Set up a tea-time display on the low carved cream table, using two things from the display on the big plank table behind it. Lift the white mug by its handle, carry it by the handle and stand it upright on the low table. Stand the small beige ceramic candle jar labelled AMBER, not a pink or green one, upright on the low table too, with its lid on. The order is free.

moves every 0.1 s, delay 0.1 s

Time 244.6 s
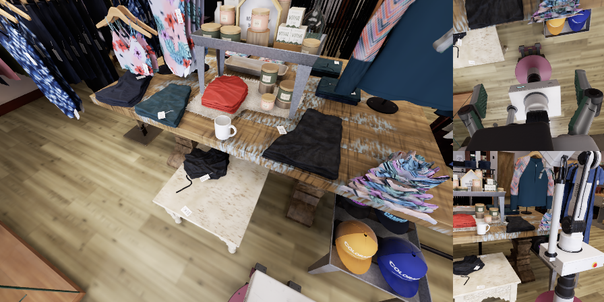C549 R603527321500600500590500457126e544488210

hold
B501500504
B503500515
B506500530
B509500545
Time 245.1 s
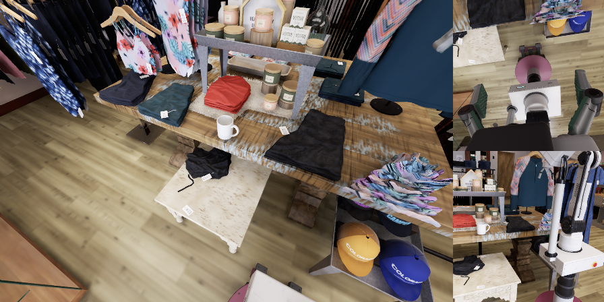C549 R603527321500600500590500457126e544488210

B511499557
B513499567
B514498573
B515497576
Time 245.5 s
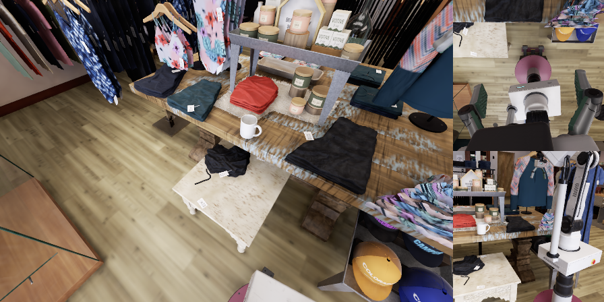C549 R603527321500600500590500457126e544488210

B514497576
B513497572
B511496565
B509496555
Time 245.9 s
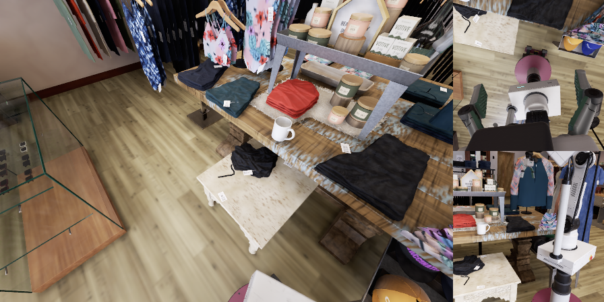C549 R603527321500600500590500457126e544488210

B506497542
B504498528
B502499513
hold
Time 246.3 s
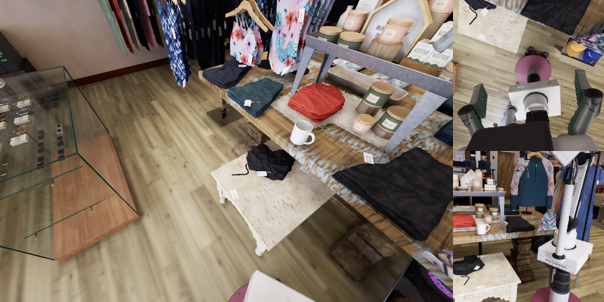C549 R603527321500600500590500457126e544488210

hold
hold
hold
hold
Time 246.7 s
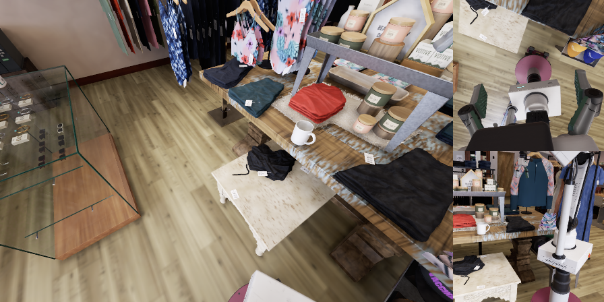C549 R603527321500600500590500457126e544488210

R509503507501501499500
R519506516502502498496
R534511528504503497500
R544514537505504497495
R551516542506505496500
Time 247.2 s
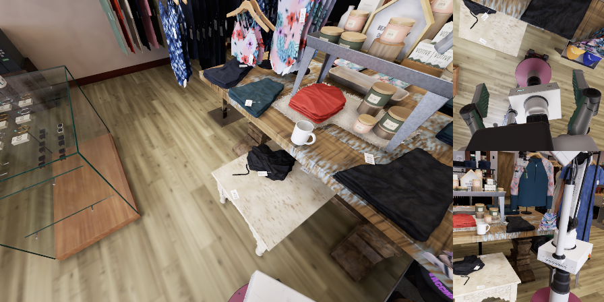C549 R608529325501600502589499455122e546487214

R554517545507506496500
R555517546507506495500
R556517546507506495495
R556517546507506494500
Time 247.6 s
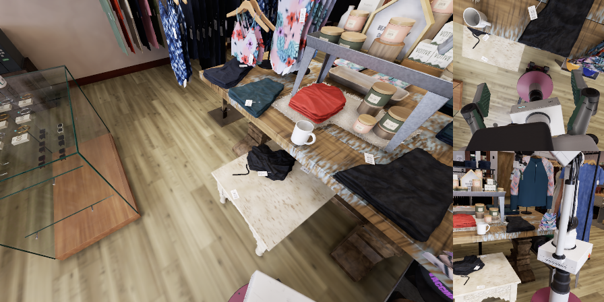C549 R625534339506600508587499450119e554487226

R556517546507506494497
R556517546507505494500
R556517547507505495500
R556517547507505495500
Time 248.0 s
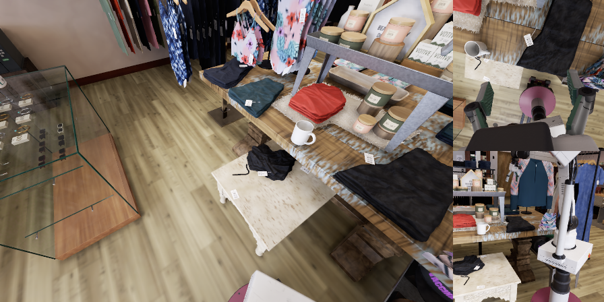C549 R643539353512598514583498444111e563490239

R556517547507506495495
R556517546507506495500
R556517546508506494497
R556517546508506494500
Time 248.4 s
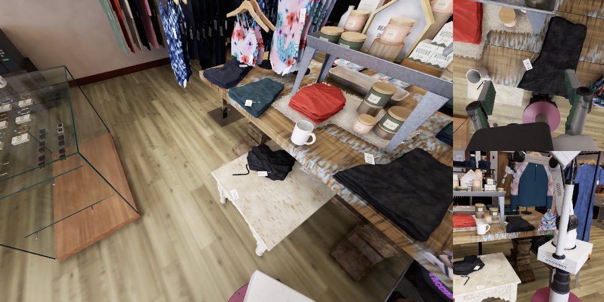C549 R661545368517596520579498439106e574495253

R555517546507506494500
R554517545507505495500
R551516542507505495497
R542512535506504496500
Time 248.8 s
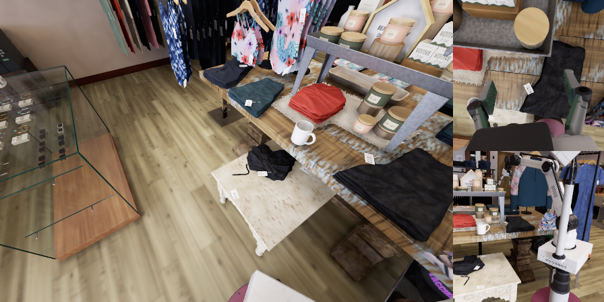C549 R678550383524593526575499434103e585504266

R532509527505503497500
R519505517503502498500
hold
hold
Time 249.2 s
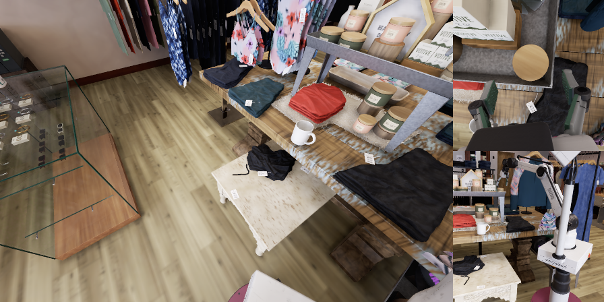C549 R690554393528591530573500431100e593512275

hold
hold
R504510502500500500493
R508520503500500500492
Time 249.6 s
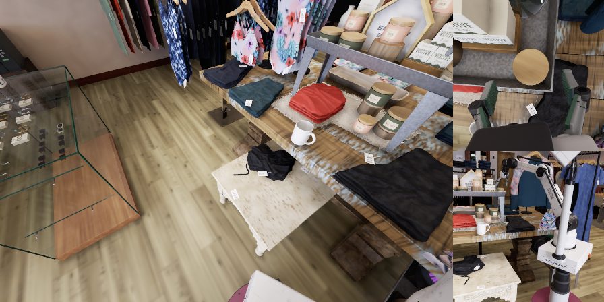C549 R691554394529591531572500431100e594513275

R511529506
R511531507
R510529508
R509525507
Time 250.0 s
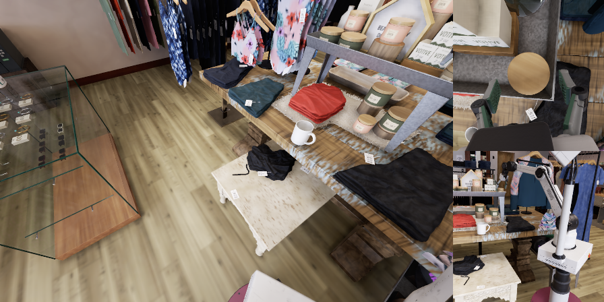C549 R694563395529591531572500431092e595514277

R506516505
hold
R501503501
R500501500500500500460
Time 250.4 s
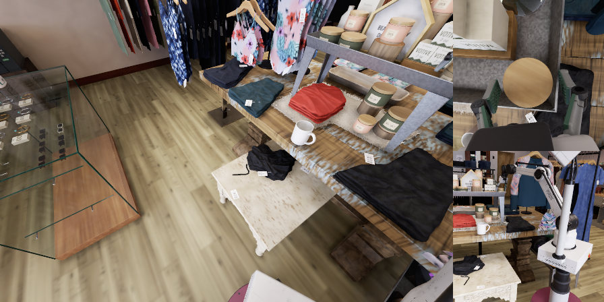C549 R696568397529591531572500431092e597517278

R500500500500500500460
R500500500500500500460
R500500500500500500460
R500500500500500500460
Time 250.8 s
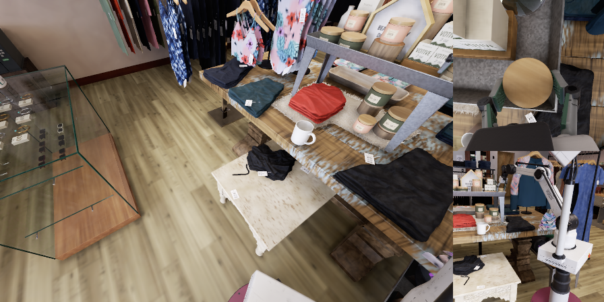C549 R696568397529591531572500431068e597517278

R500500500500500500490
R500499500500500500490
R499492500500500500490
R499483500
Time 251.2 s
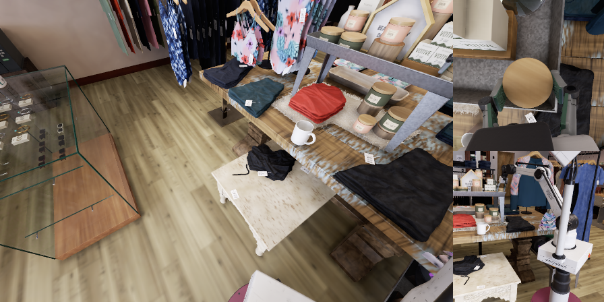C549 R696568397529591531572500431067e597517278

R497471499
R497463499
R497462499
R497467499
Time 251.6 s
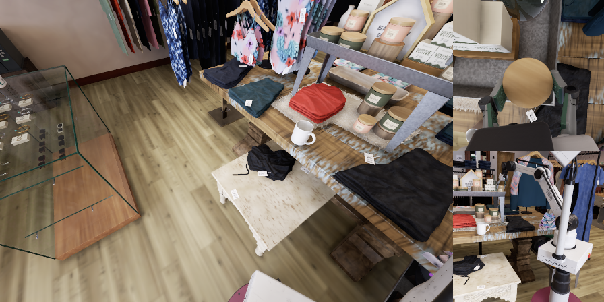C549 R695559397529591530572500431067e597517279

R498479500
R499489500
hold
hold
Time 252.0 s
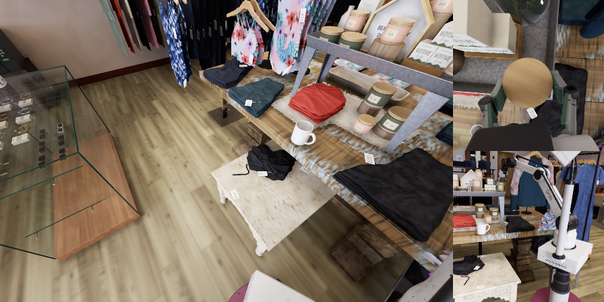C549 R695553397529591531572500431067e598518280

hold
R488499498500502500500
R475499496500505500500
R456499493500508500500
R442499491500511499500
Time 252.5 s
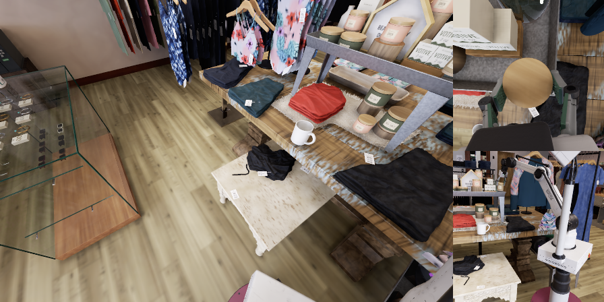C549 R691553396530591530570500429067e596516278

R434504489500513500500
R431510488500514500500
R433520487500515501500
R437530486500515501500
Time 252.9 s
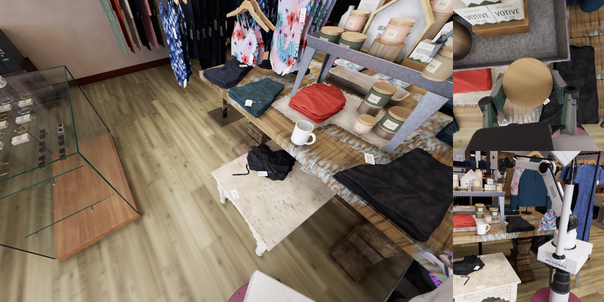C549 R670555393535590526560500420067e582505270

R440537485499514501500
R443542485499514500500
R444545485499514500500
R445546486500514501500
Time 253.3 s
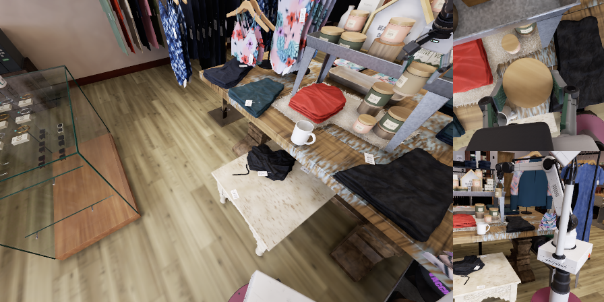C549 R651567388538590520546500411067e572498263

R445546486500514501500
R446546486500514501500
R445546485499514501500
R445546485499514501500
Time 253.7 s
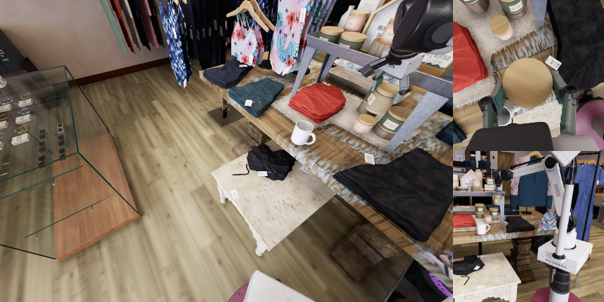C549 R633582384541590514531500405067e565496260

R445546485500514501500
R445546486500514500500
R445546486500514500500
R446546486500514501500
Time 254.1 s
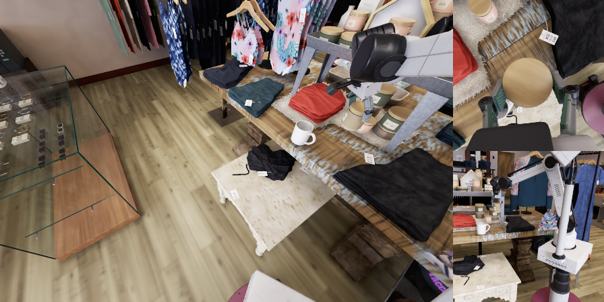C549 R616597379543590507516500401067e561495260

R447547486500514501500
R448549486500515501500
R449551487499515501500
R451553488499515501500
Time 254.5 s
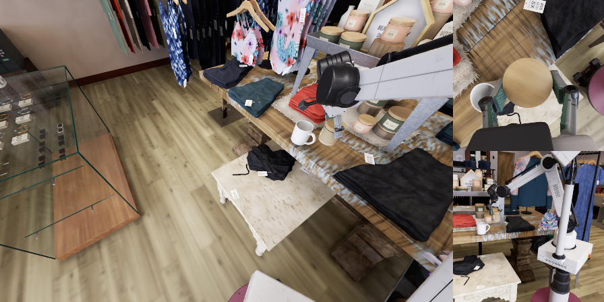C549 R599613374543590501500501400067e557497265

R454555489499515501500
R457557490500515501500
R460560491500515501500
R462562492500515501500
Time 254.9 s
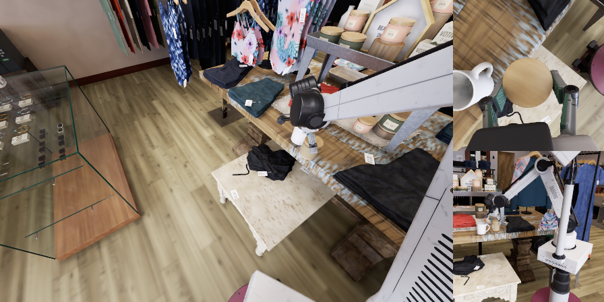C549 R584631371542590493483500401067e553502275

R465564493500515500500
R468565494500515500500
R472566495500515500500
R476567496500515501500
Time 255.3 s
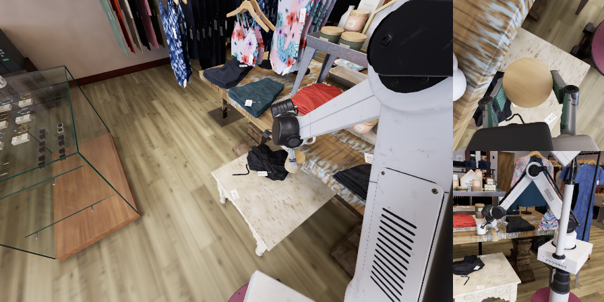C549 R573652368541590487467501405067e549511289

R479569497500515501500
R481570498500515501500
R485571499499515501500
R488571500499515500500
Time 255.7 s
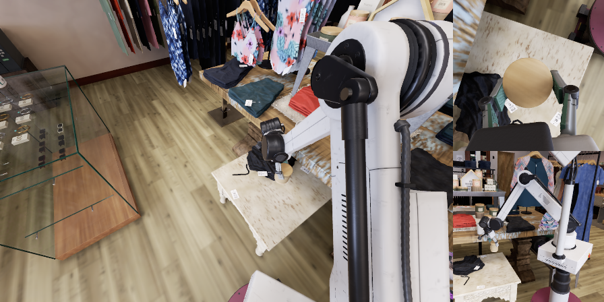C549 R566674368538591480452501412067e546525304

R489571500500514500500
R490571500500514500500
R490571500500514500500
R491571501500514501500
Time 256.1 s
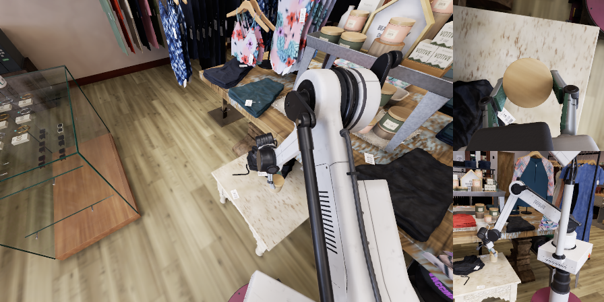C549 R563698368534590474439501421067e545544317

R491569501500514501500
R492564501500513500500
R494553500500510500500
R495539501500507500500
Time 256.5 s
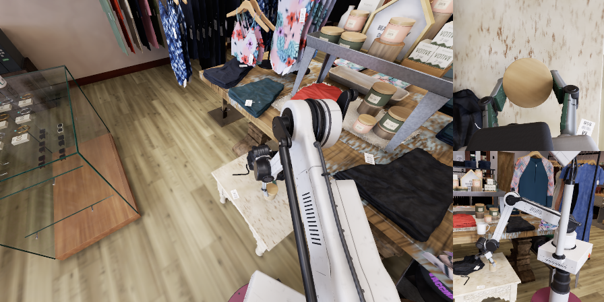C549 R560720368529590469427500431067e545565326

R497522500
hold
hold
hold
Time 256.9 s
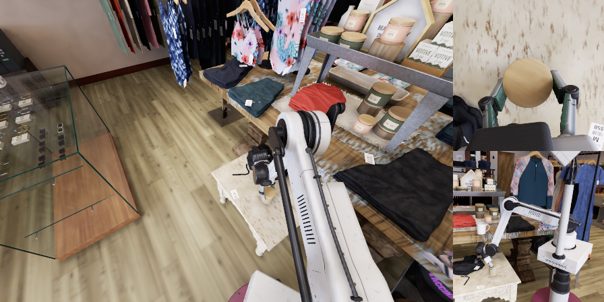C549 R559728368528590468424500435067e544574328

hold
R500500500500501500500
R500503500
R500505500
R500506500500500500500
R500507500
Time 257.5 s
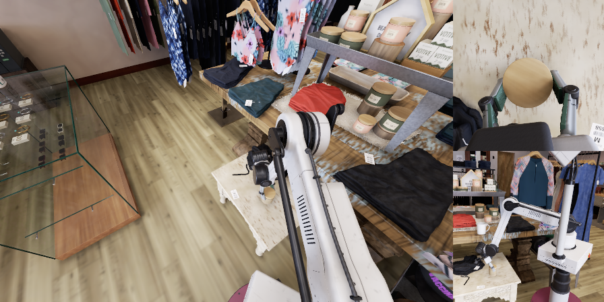C549 R559729368528590467424500435067e545575329

R500507501
R500499500
hold
hold
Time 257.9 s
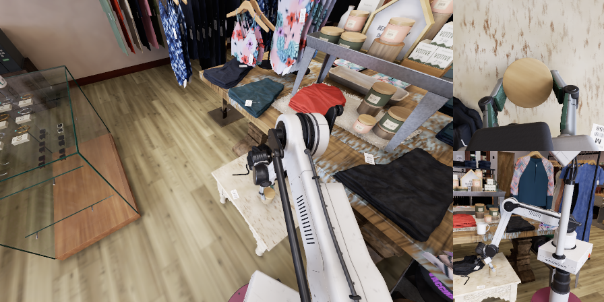C549 R559730368528590467424500435067e545576329

hold
hold
hold
R500500501500500500524
hold
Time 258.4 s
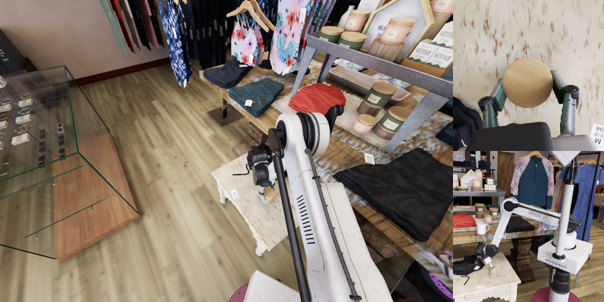C549 R559730368528591468424500435067e545576329

hold
hold
hold
hold
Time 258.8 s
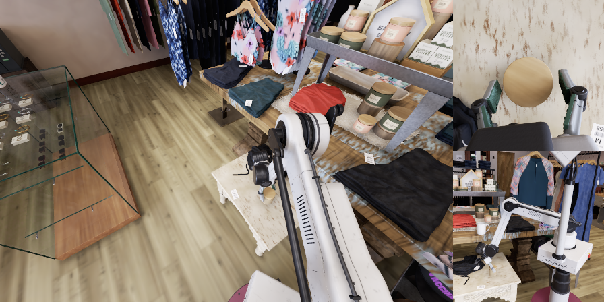C549 R559730368528590468424500435092e545576329

R500498500
R500488500
R500474500
R501455500501500500500
R502441500501500501495
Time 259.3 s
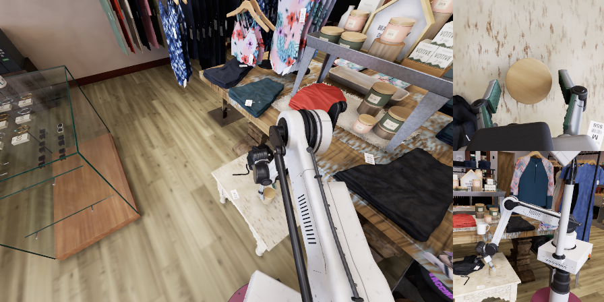C549 R559725368528590468424500435092e545573328

R503431502503501502500
R504428503504502503492
R506426504506503504500
R506426504506503504496
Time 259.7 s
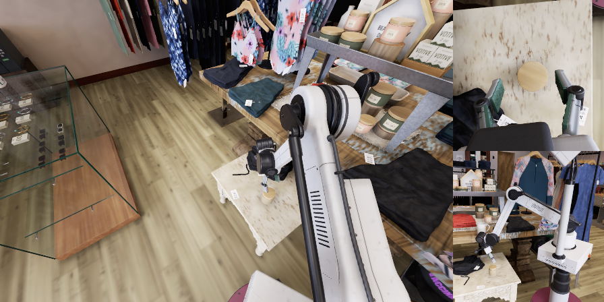C549 R560704369525592470423500436083e546554322

R506426504506503504500
R506426504506503504496
R506426504506503504500
R507426504506503504496
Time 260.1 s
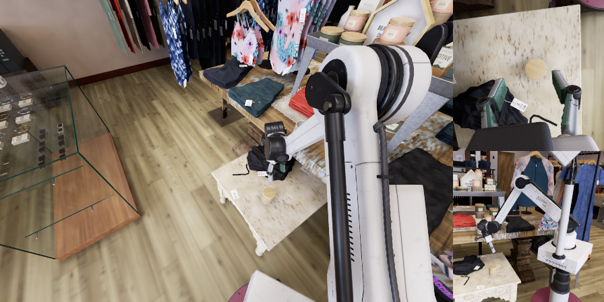C549 R562680370520595476421501439075e549534310

R508426505506503504500
R509427507506503504496
R514428511507503505500
R520431515507503505494
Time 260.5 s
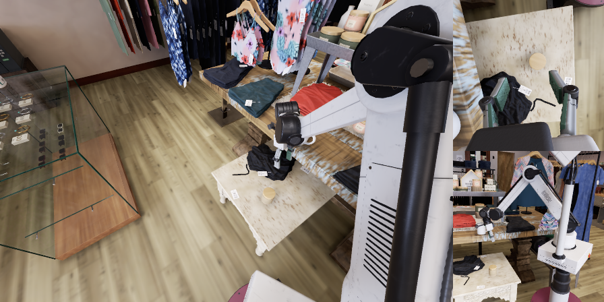C549 R564656372515597481419501442067e552517295

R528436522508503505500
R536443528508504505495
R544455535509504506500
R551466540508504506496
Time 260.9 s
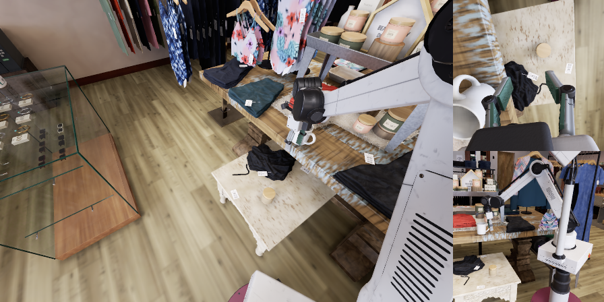C549 R573635379508599489417501445056e556507283

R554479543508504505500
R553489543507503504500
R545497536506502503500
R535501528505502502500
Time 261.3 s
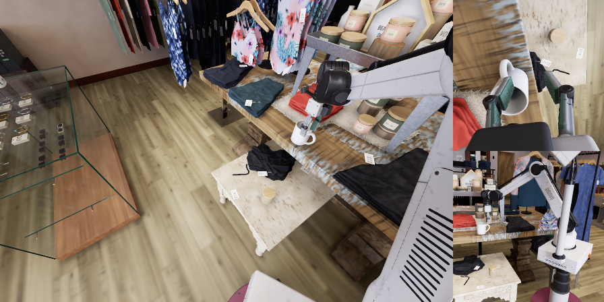C549 R590628392502600497414500448052e563509285

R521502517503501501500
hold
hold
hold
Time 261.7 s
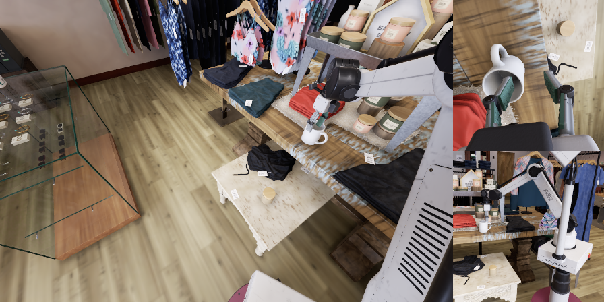C549 R597629398500600500414500449052e568513288

hold
hold
R509500499
R520500499500499500500
R534501498
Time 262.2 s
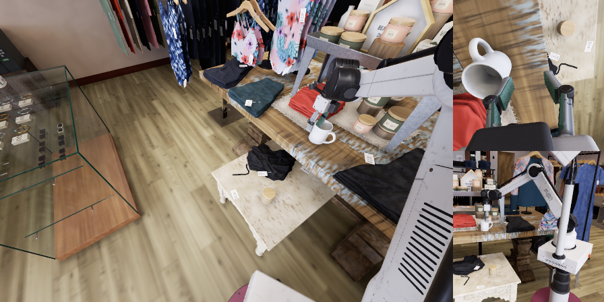C549 R597629398500600500414500449052e568513288

R542502498500498500500
R540509498
R532516498500498500500
R520523499
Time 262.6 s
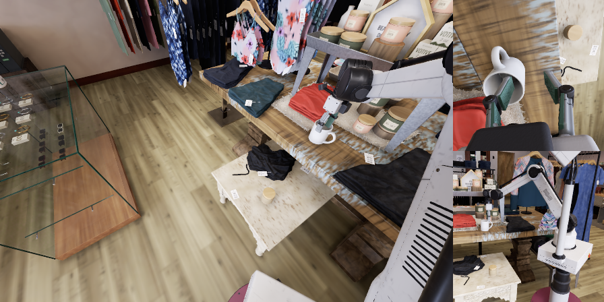C549 R609629397500600500415500448052e573515289

R511526499
R505526500
R501525500500500500460
R498523501499500501460
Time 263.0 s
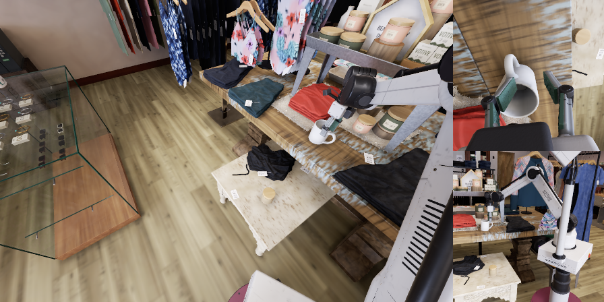C549 R615635397501600501415501447048e576518292

R499513501499500501460
R500503500500500501464
hold
hold
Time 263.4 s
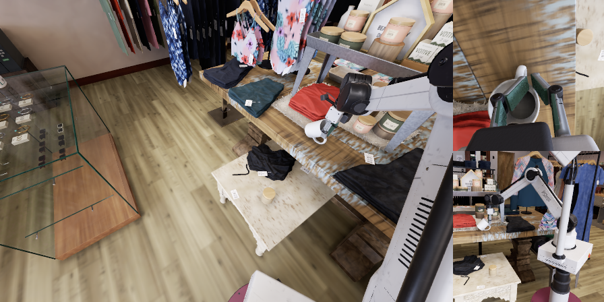C549 R614641397500600500415500447009e576520294

R500499500
R499491500
R499481500
R499473499
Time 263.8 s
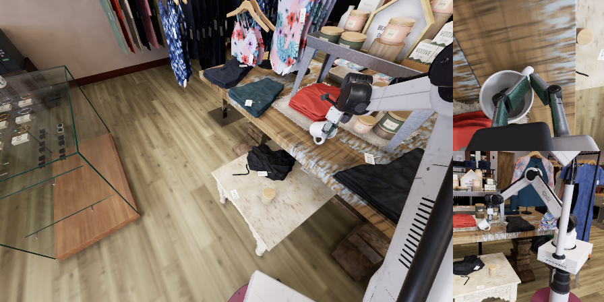C549 R614640397500600500415500447007e576519293

R500471500
R500478500
hold
hold
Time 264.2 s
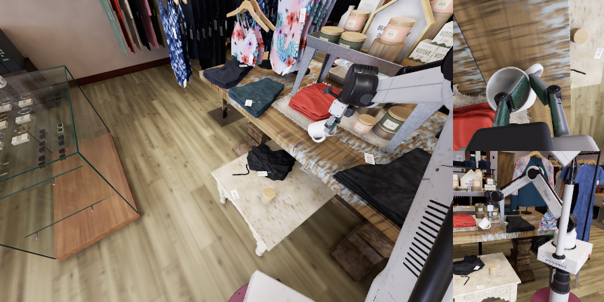C549 R614632397500600500415500447004e575516290

hold
R500499500
hold
R500499500499499498500
R500498500497496496500
R499498500495493492500
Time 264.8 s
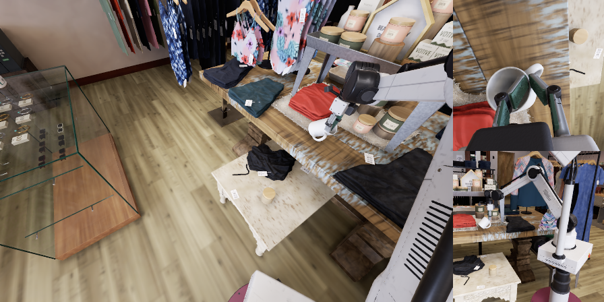C549 R614631397501600500415500447004e575516290

R499497500492489488500
R498497500491487485500
R497497501489486484500
R497497501489486484500
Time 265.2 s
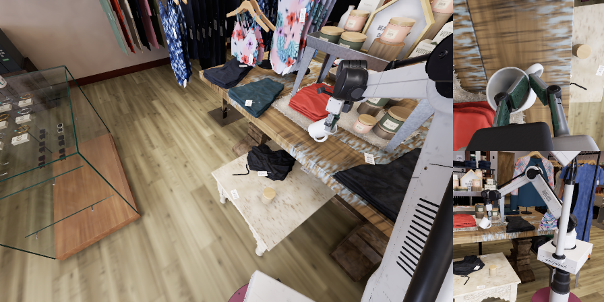C549 R614630397514599492423506437004e572517292

R497498501489486484500
R497499501489485484500
R496500501489485483500
R496501501489485483500
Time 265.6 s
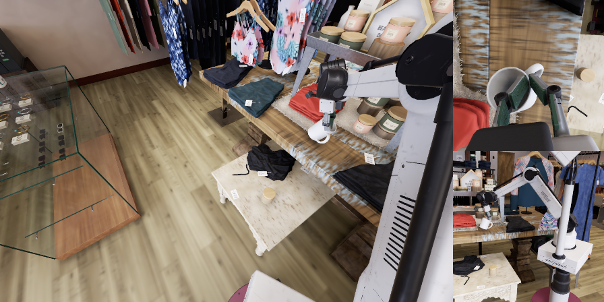C549 R613630397533593483435510425004e568519296

R495502500489485483500
R495503501489485484500
R495503501489486484500
R495503501489487485500
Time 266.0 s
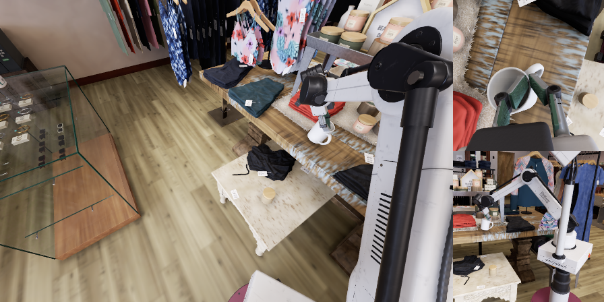C549 R611631397553582480451510414004e562522300

R496503500491489487500
R497503501494492491500
hold
R499500500
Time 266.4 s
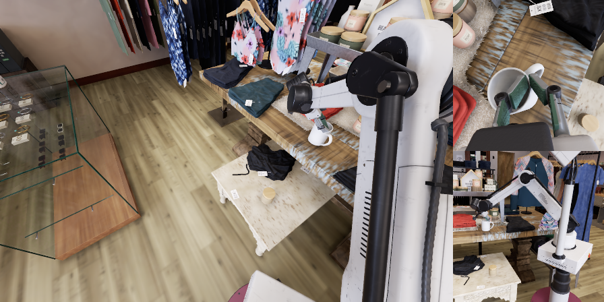C549 R610632397566572479462507408004e558525303

hold
hold
R500501500
R500503500
R500506500
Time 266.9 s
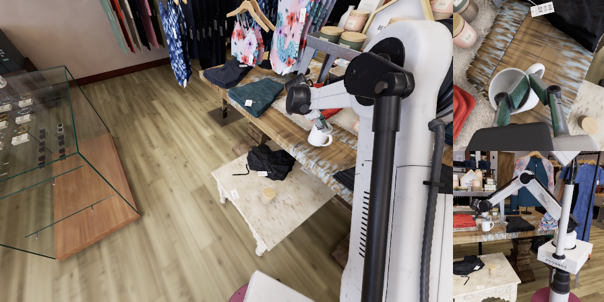C549 R610632397567572479463507407004e558525303

R500508500
R500508500
R500508500
R500500500
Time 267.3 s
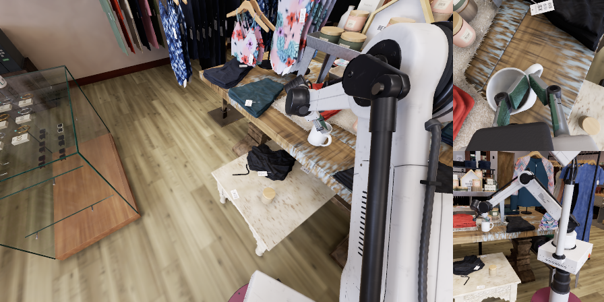C549 R610633397567571479463508407004e558526304

hold
hold
hold
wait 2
R500500500500500500516
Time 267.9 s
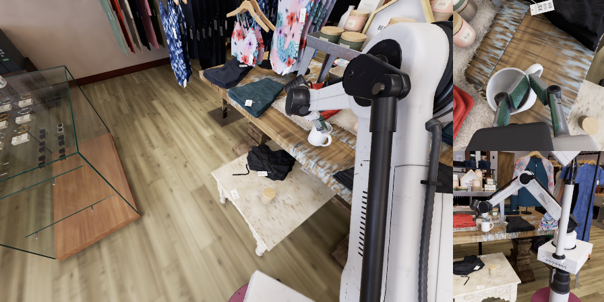C549 R610633397567572479463508407004e558526304

hold
hold
hold
hold
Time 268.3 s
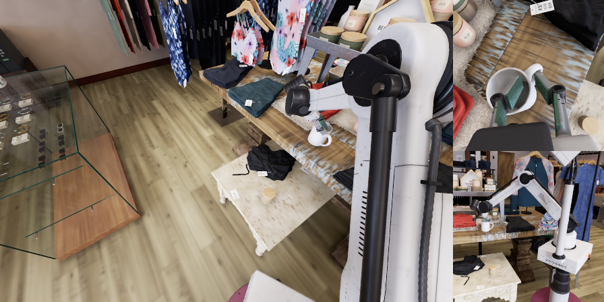C549 R610633397567572479463508407022e558526304

hold
R500496500
R500486500
R501478500500501501500
R502476499502503502500
R503481499504507505505
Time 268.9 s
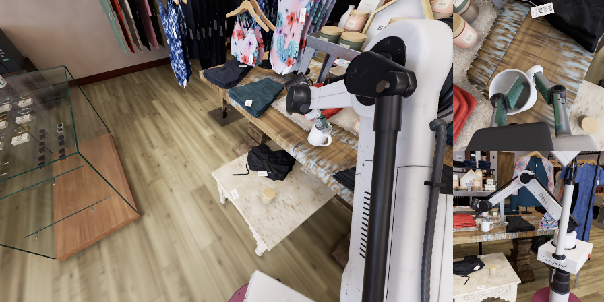C549 R610630397566572479463507407022e558525303

R503489499507511508500
R503496499509515510507
R504499498510517511500
R504501498511517511503
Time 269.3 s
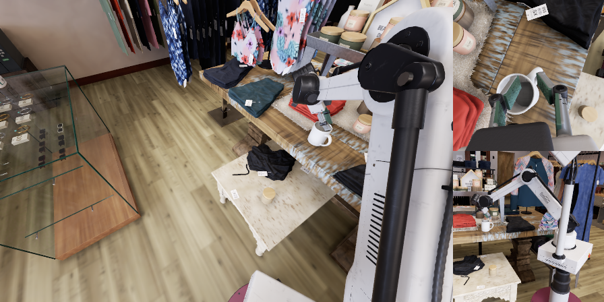C549 R611625397559578477453510412030e560522300

R504502499511517512500
R504503499512518512503
R504503499512518512500
R504503499512518512503
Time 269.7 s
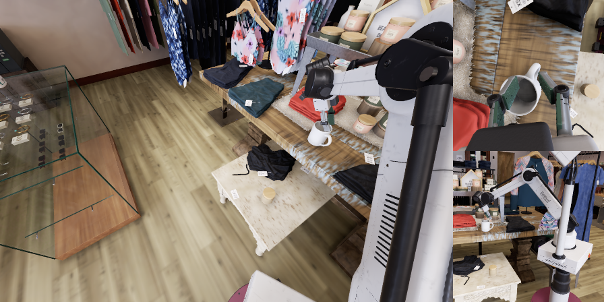C549 R612626397544587477436513424036e564521298

R504502499511518512500
R504503499511518512503
R504502499511518512500
R504502499512517512503
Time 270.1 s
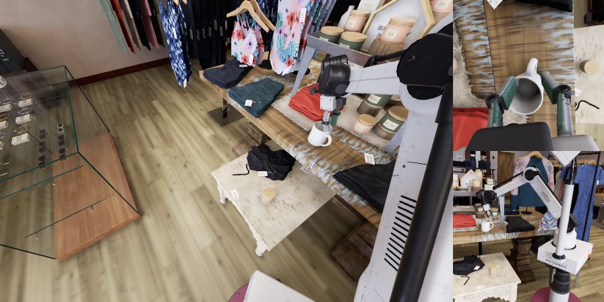C549 R613627396528594482420512441043e568519295

R504502499512517512500
R504502499511517512503
R504502499511517511500
R504502499510515510500
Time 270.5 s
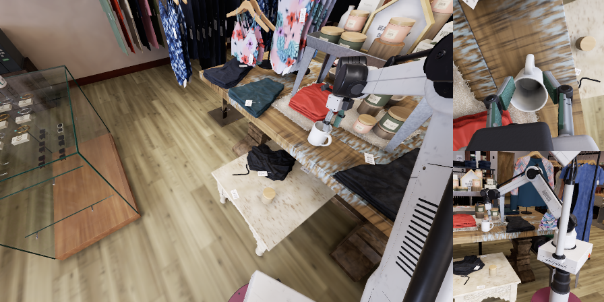C549 R615628396512599490409507459049e572517292

R503502500508512508500
R502501500506509506500
R501501500503505504500
hold
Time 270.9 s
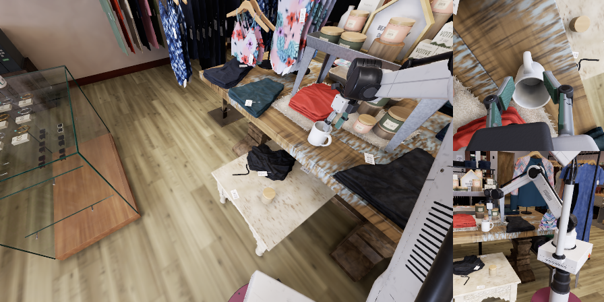C549 R616628396502600499404501473049e575515289

hold
hold
hold
R501508496
R502517493
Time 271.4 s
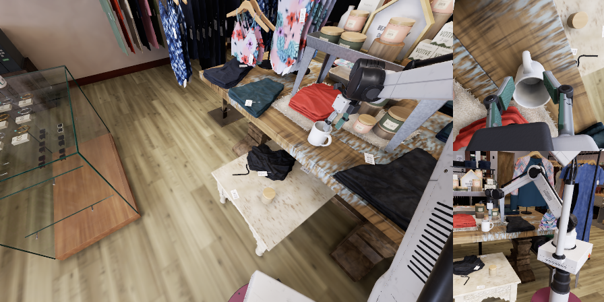C549 R616628396500600500403500475049e575515289

R502525491
R502528492
R501526494
R501523496
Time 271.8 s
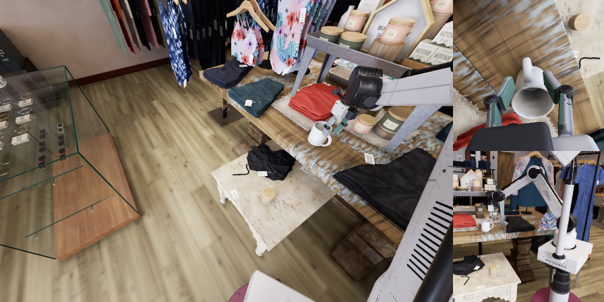C549 R616635393500600500403500475049e576516290

R500515498
hold
hold
R500501500500500500460
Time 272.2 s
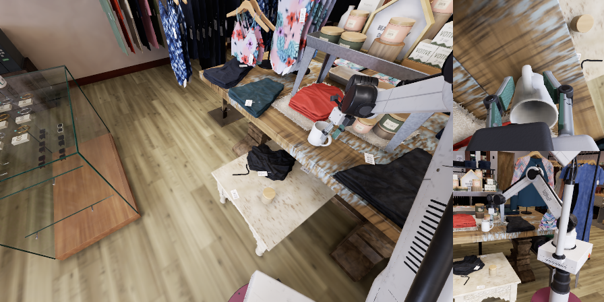C549 R616641392500600500403500475049e577518291

R500500500500500500460
R500500500500500500460
R500500500500500500460
R500500500500500500469
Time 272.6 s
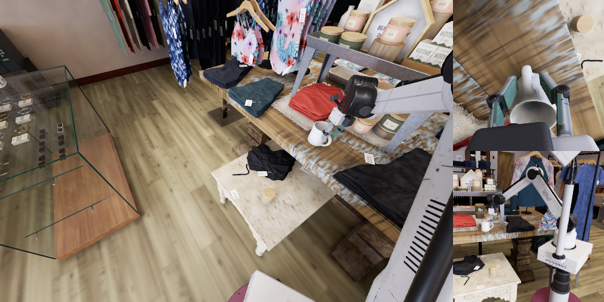C549 R616641392500600500403500475030e577518291

hold
hold
hold
R500498500
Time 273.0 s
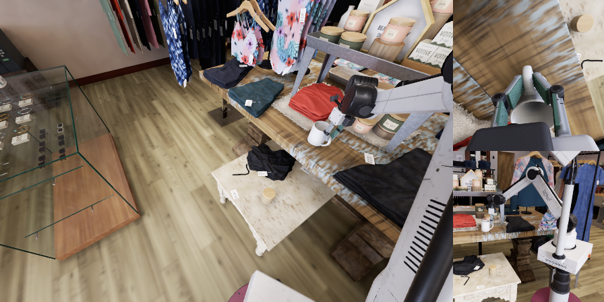C549 R616641392500600500403500475015e577518291

R500490500
R500481500
R500473500
R500470500
R500478500
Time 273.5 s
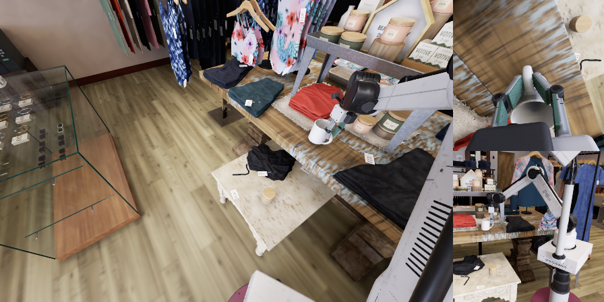C549 R616636392500600499403500475015e577516290

R500487500
R500495500
hold
hold
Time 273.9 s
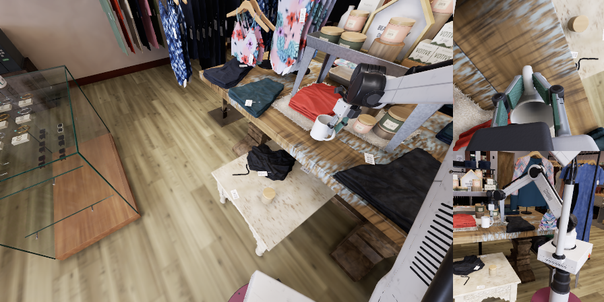C549 R616631392500600500403500475015e576514288

hold
R489499499
R477499498501499500500
R459499496501498500500
R446499494501497500500
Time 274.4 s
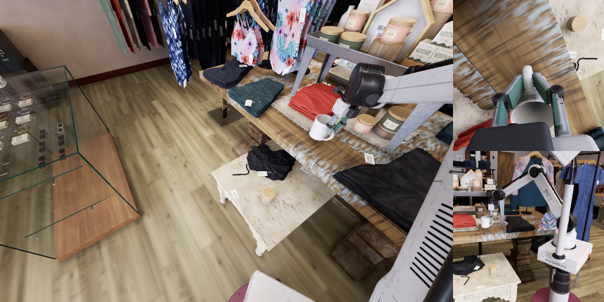C549 R614631392500600500403500475015e575514287

R437498492500497500500
R431498492500497501500
R429498492500497501500
R428499492500497501500
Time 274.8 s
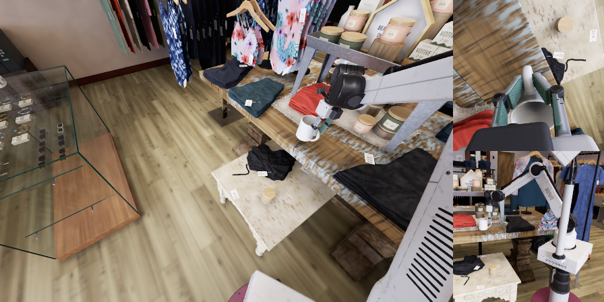C549 R596630390501600500404501472015e567509284

R428500491500496500500
R429503491500496500500
R430509491500496501500
R432517492500496501500
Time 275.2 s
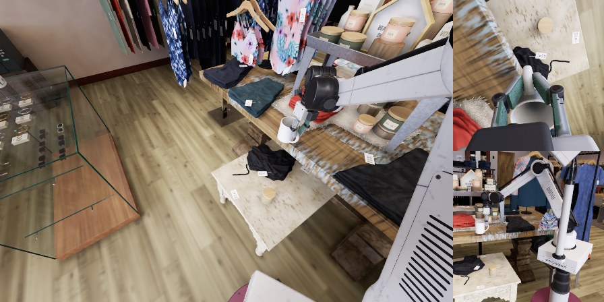C549 R572631388501600500405501468015e558506281

R436528493500496501500
R442538494500496501500
R452549495500495501500
R462557495500495501500
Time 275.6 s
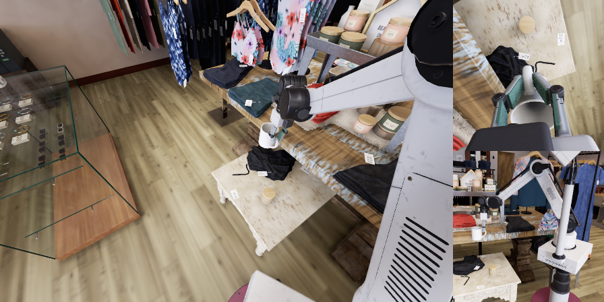C549 R551638385501600500407500464015e550507283

R473564497501495500500
R482567498501496500500
R490569499501496500500
R495570499500497501500
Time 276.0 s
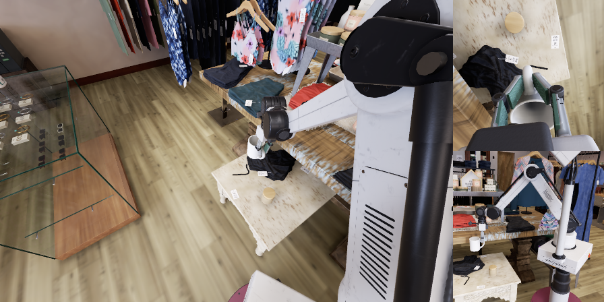C549 R541658384500600500409501459015e546516294

R499571499500497501500
R500571500500497500500
R500571500500497500500
R500571500500496500500
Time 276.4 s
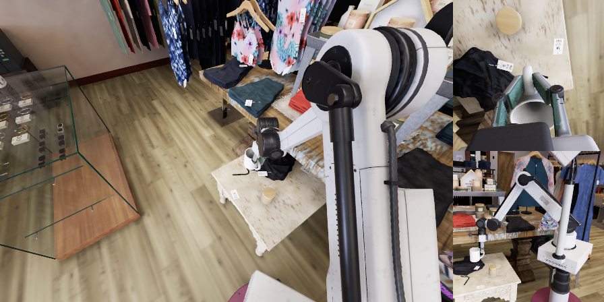C549 R540681384500600500410500456015e544530307

R500571500500496500500
R500570500
R500566500500498500500
R500560499
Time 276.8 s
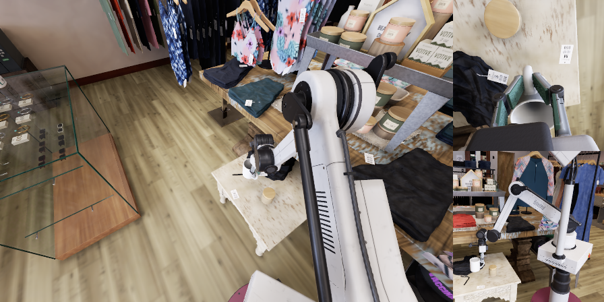C549 R540704384500600500412500452015e544547318

R500547500
R500534500
R500519500
hold
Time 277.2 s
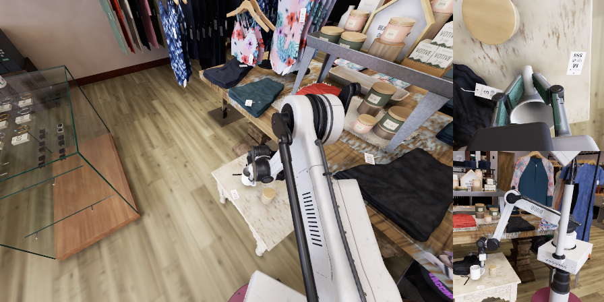C549 R540722384500600500413500451015e543562325

hold
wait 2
R500500500
R500503500
R500505500
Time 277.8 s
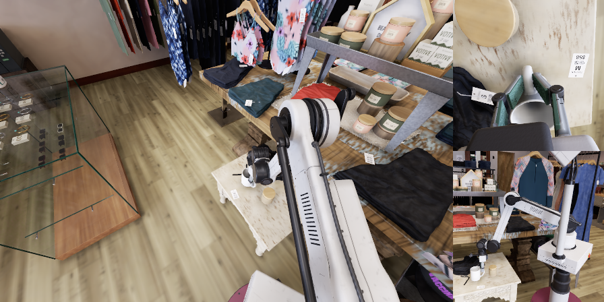C549 R540724384500600500413500451015e543564326

R500507500
R500507500
R500507500
R500499500
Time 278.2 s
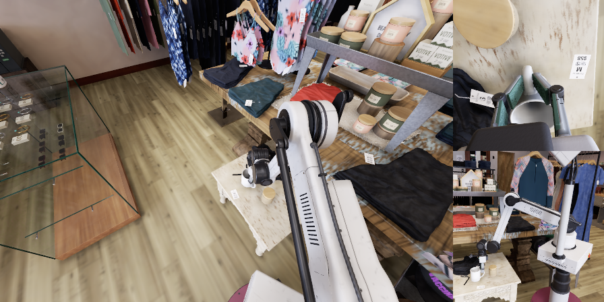C549 R540726384500600500413500451015e543566326

hold
hold
hold
hold
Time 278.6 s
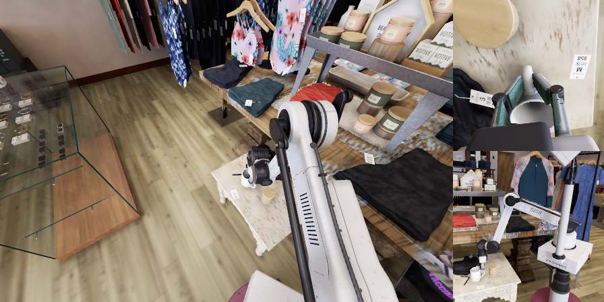C549 R540726384500600500413500451015e543566326

hold
R500500500500500500530
hold
hold
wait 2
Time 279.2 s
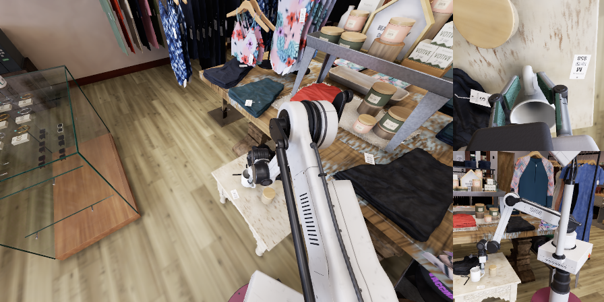C549 R540726384500600500413500451037e543566326

hold
R500499500
R500489500
R499475500
R497457498
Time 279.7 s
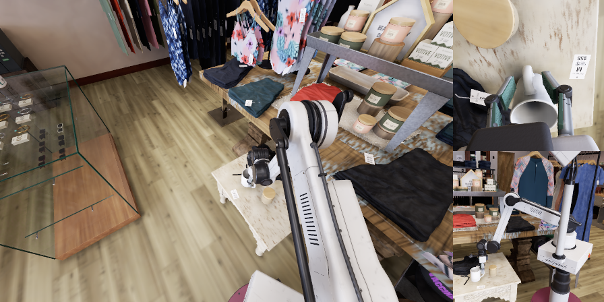C549 R540725384500600500413500451046e543565326

R495442496
R492435494
R491433493
R491443493
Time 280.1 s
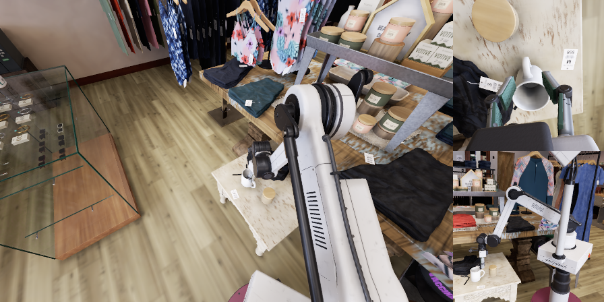C549 R538709383500600500413500451045e543551320

R493455495
R495473497
hold
hold
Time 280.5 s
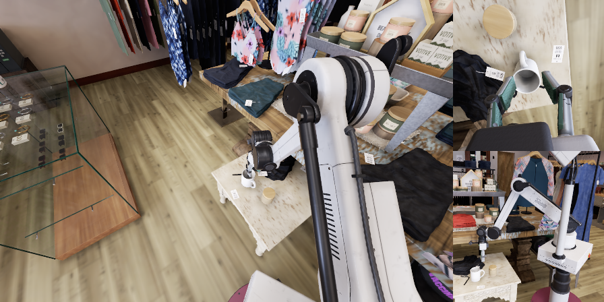C549 R536693381500600500413500451045e542538313

hold
hold
hold
hold
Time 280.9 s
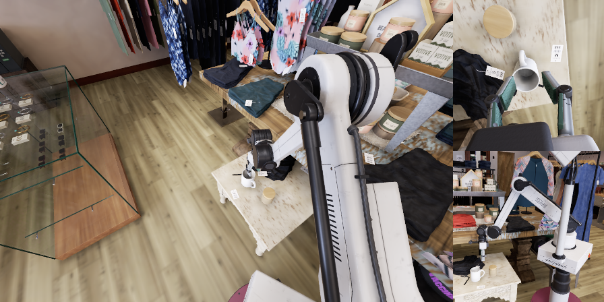C549 R536692381500600500413500451045e542537312

hold
hold
hold
hold
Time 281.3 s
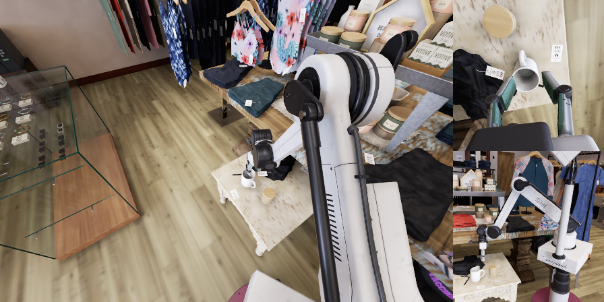C549 R536692381500600500413500451045e542537312

done
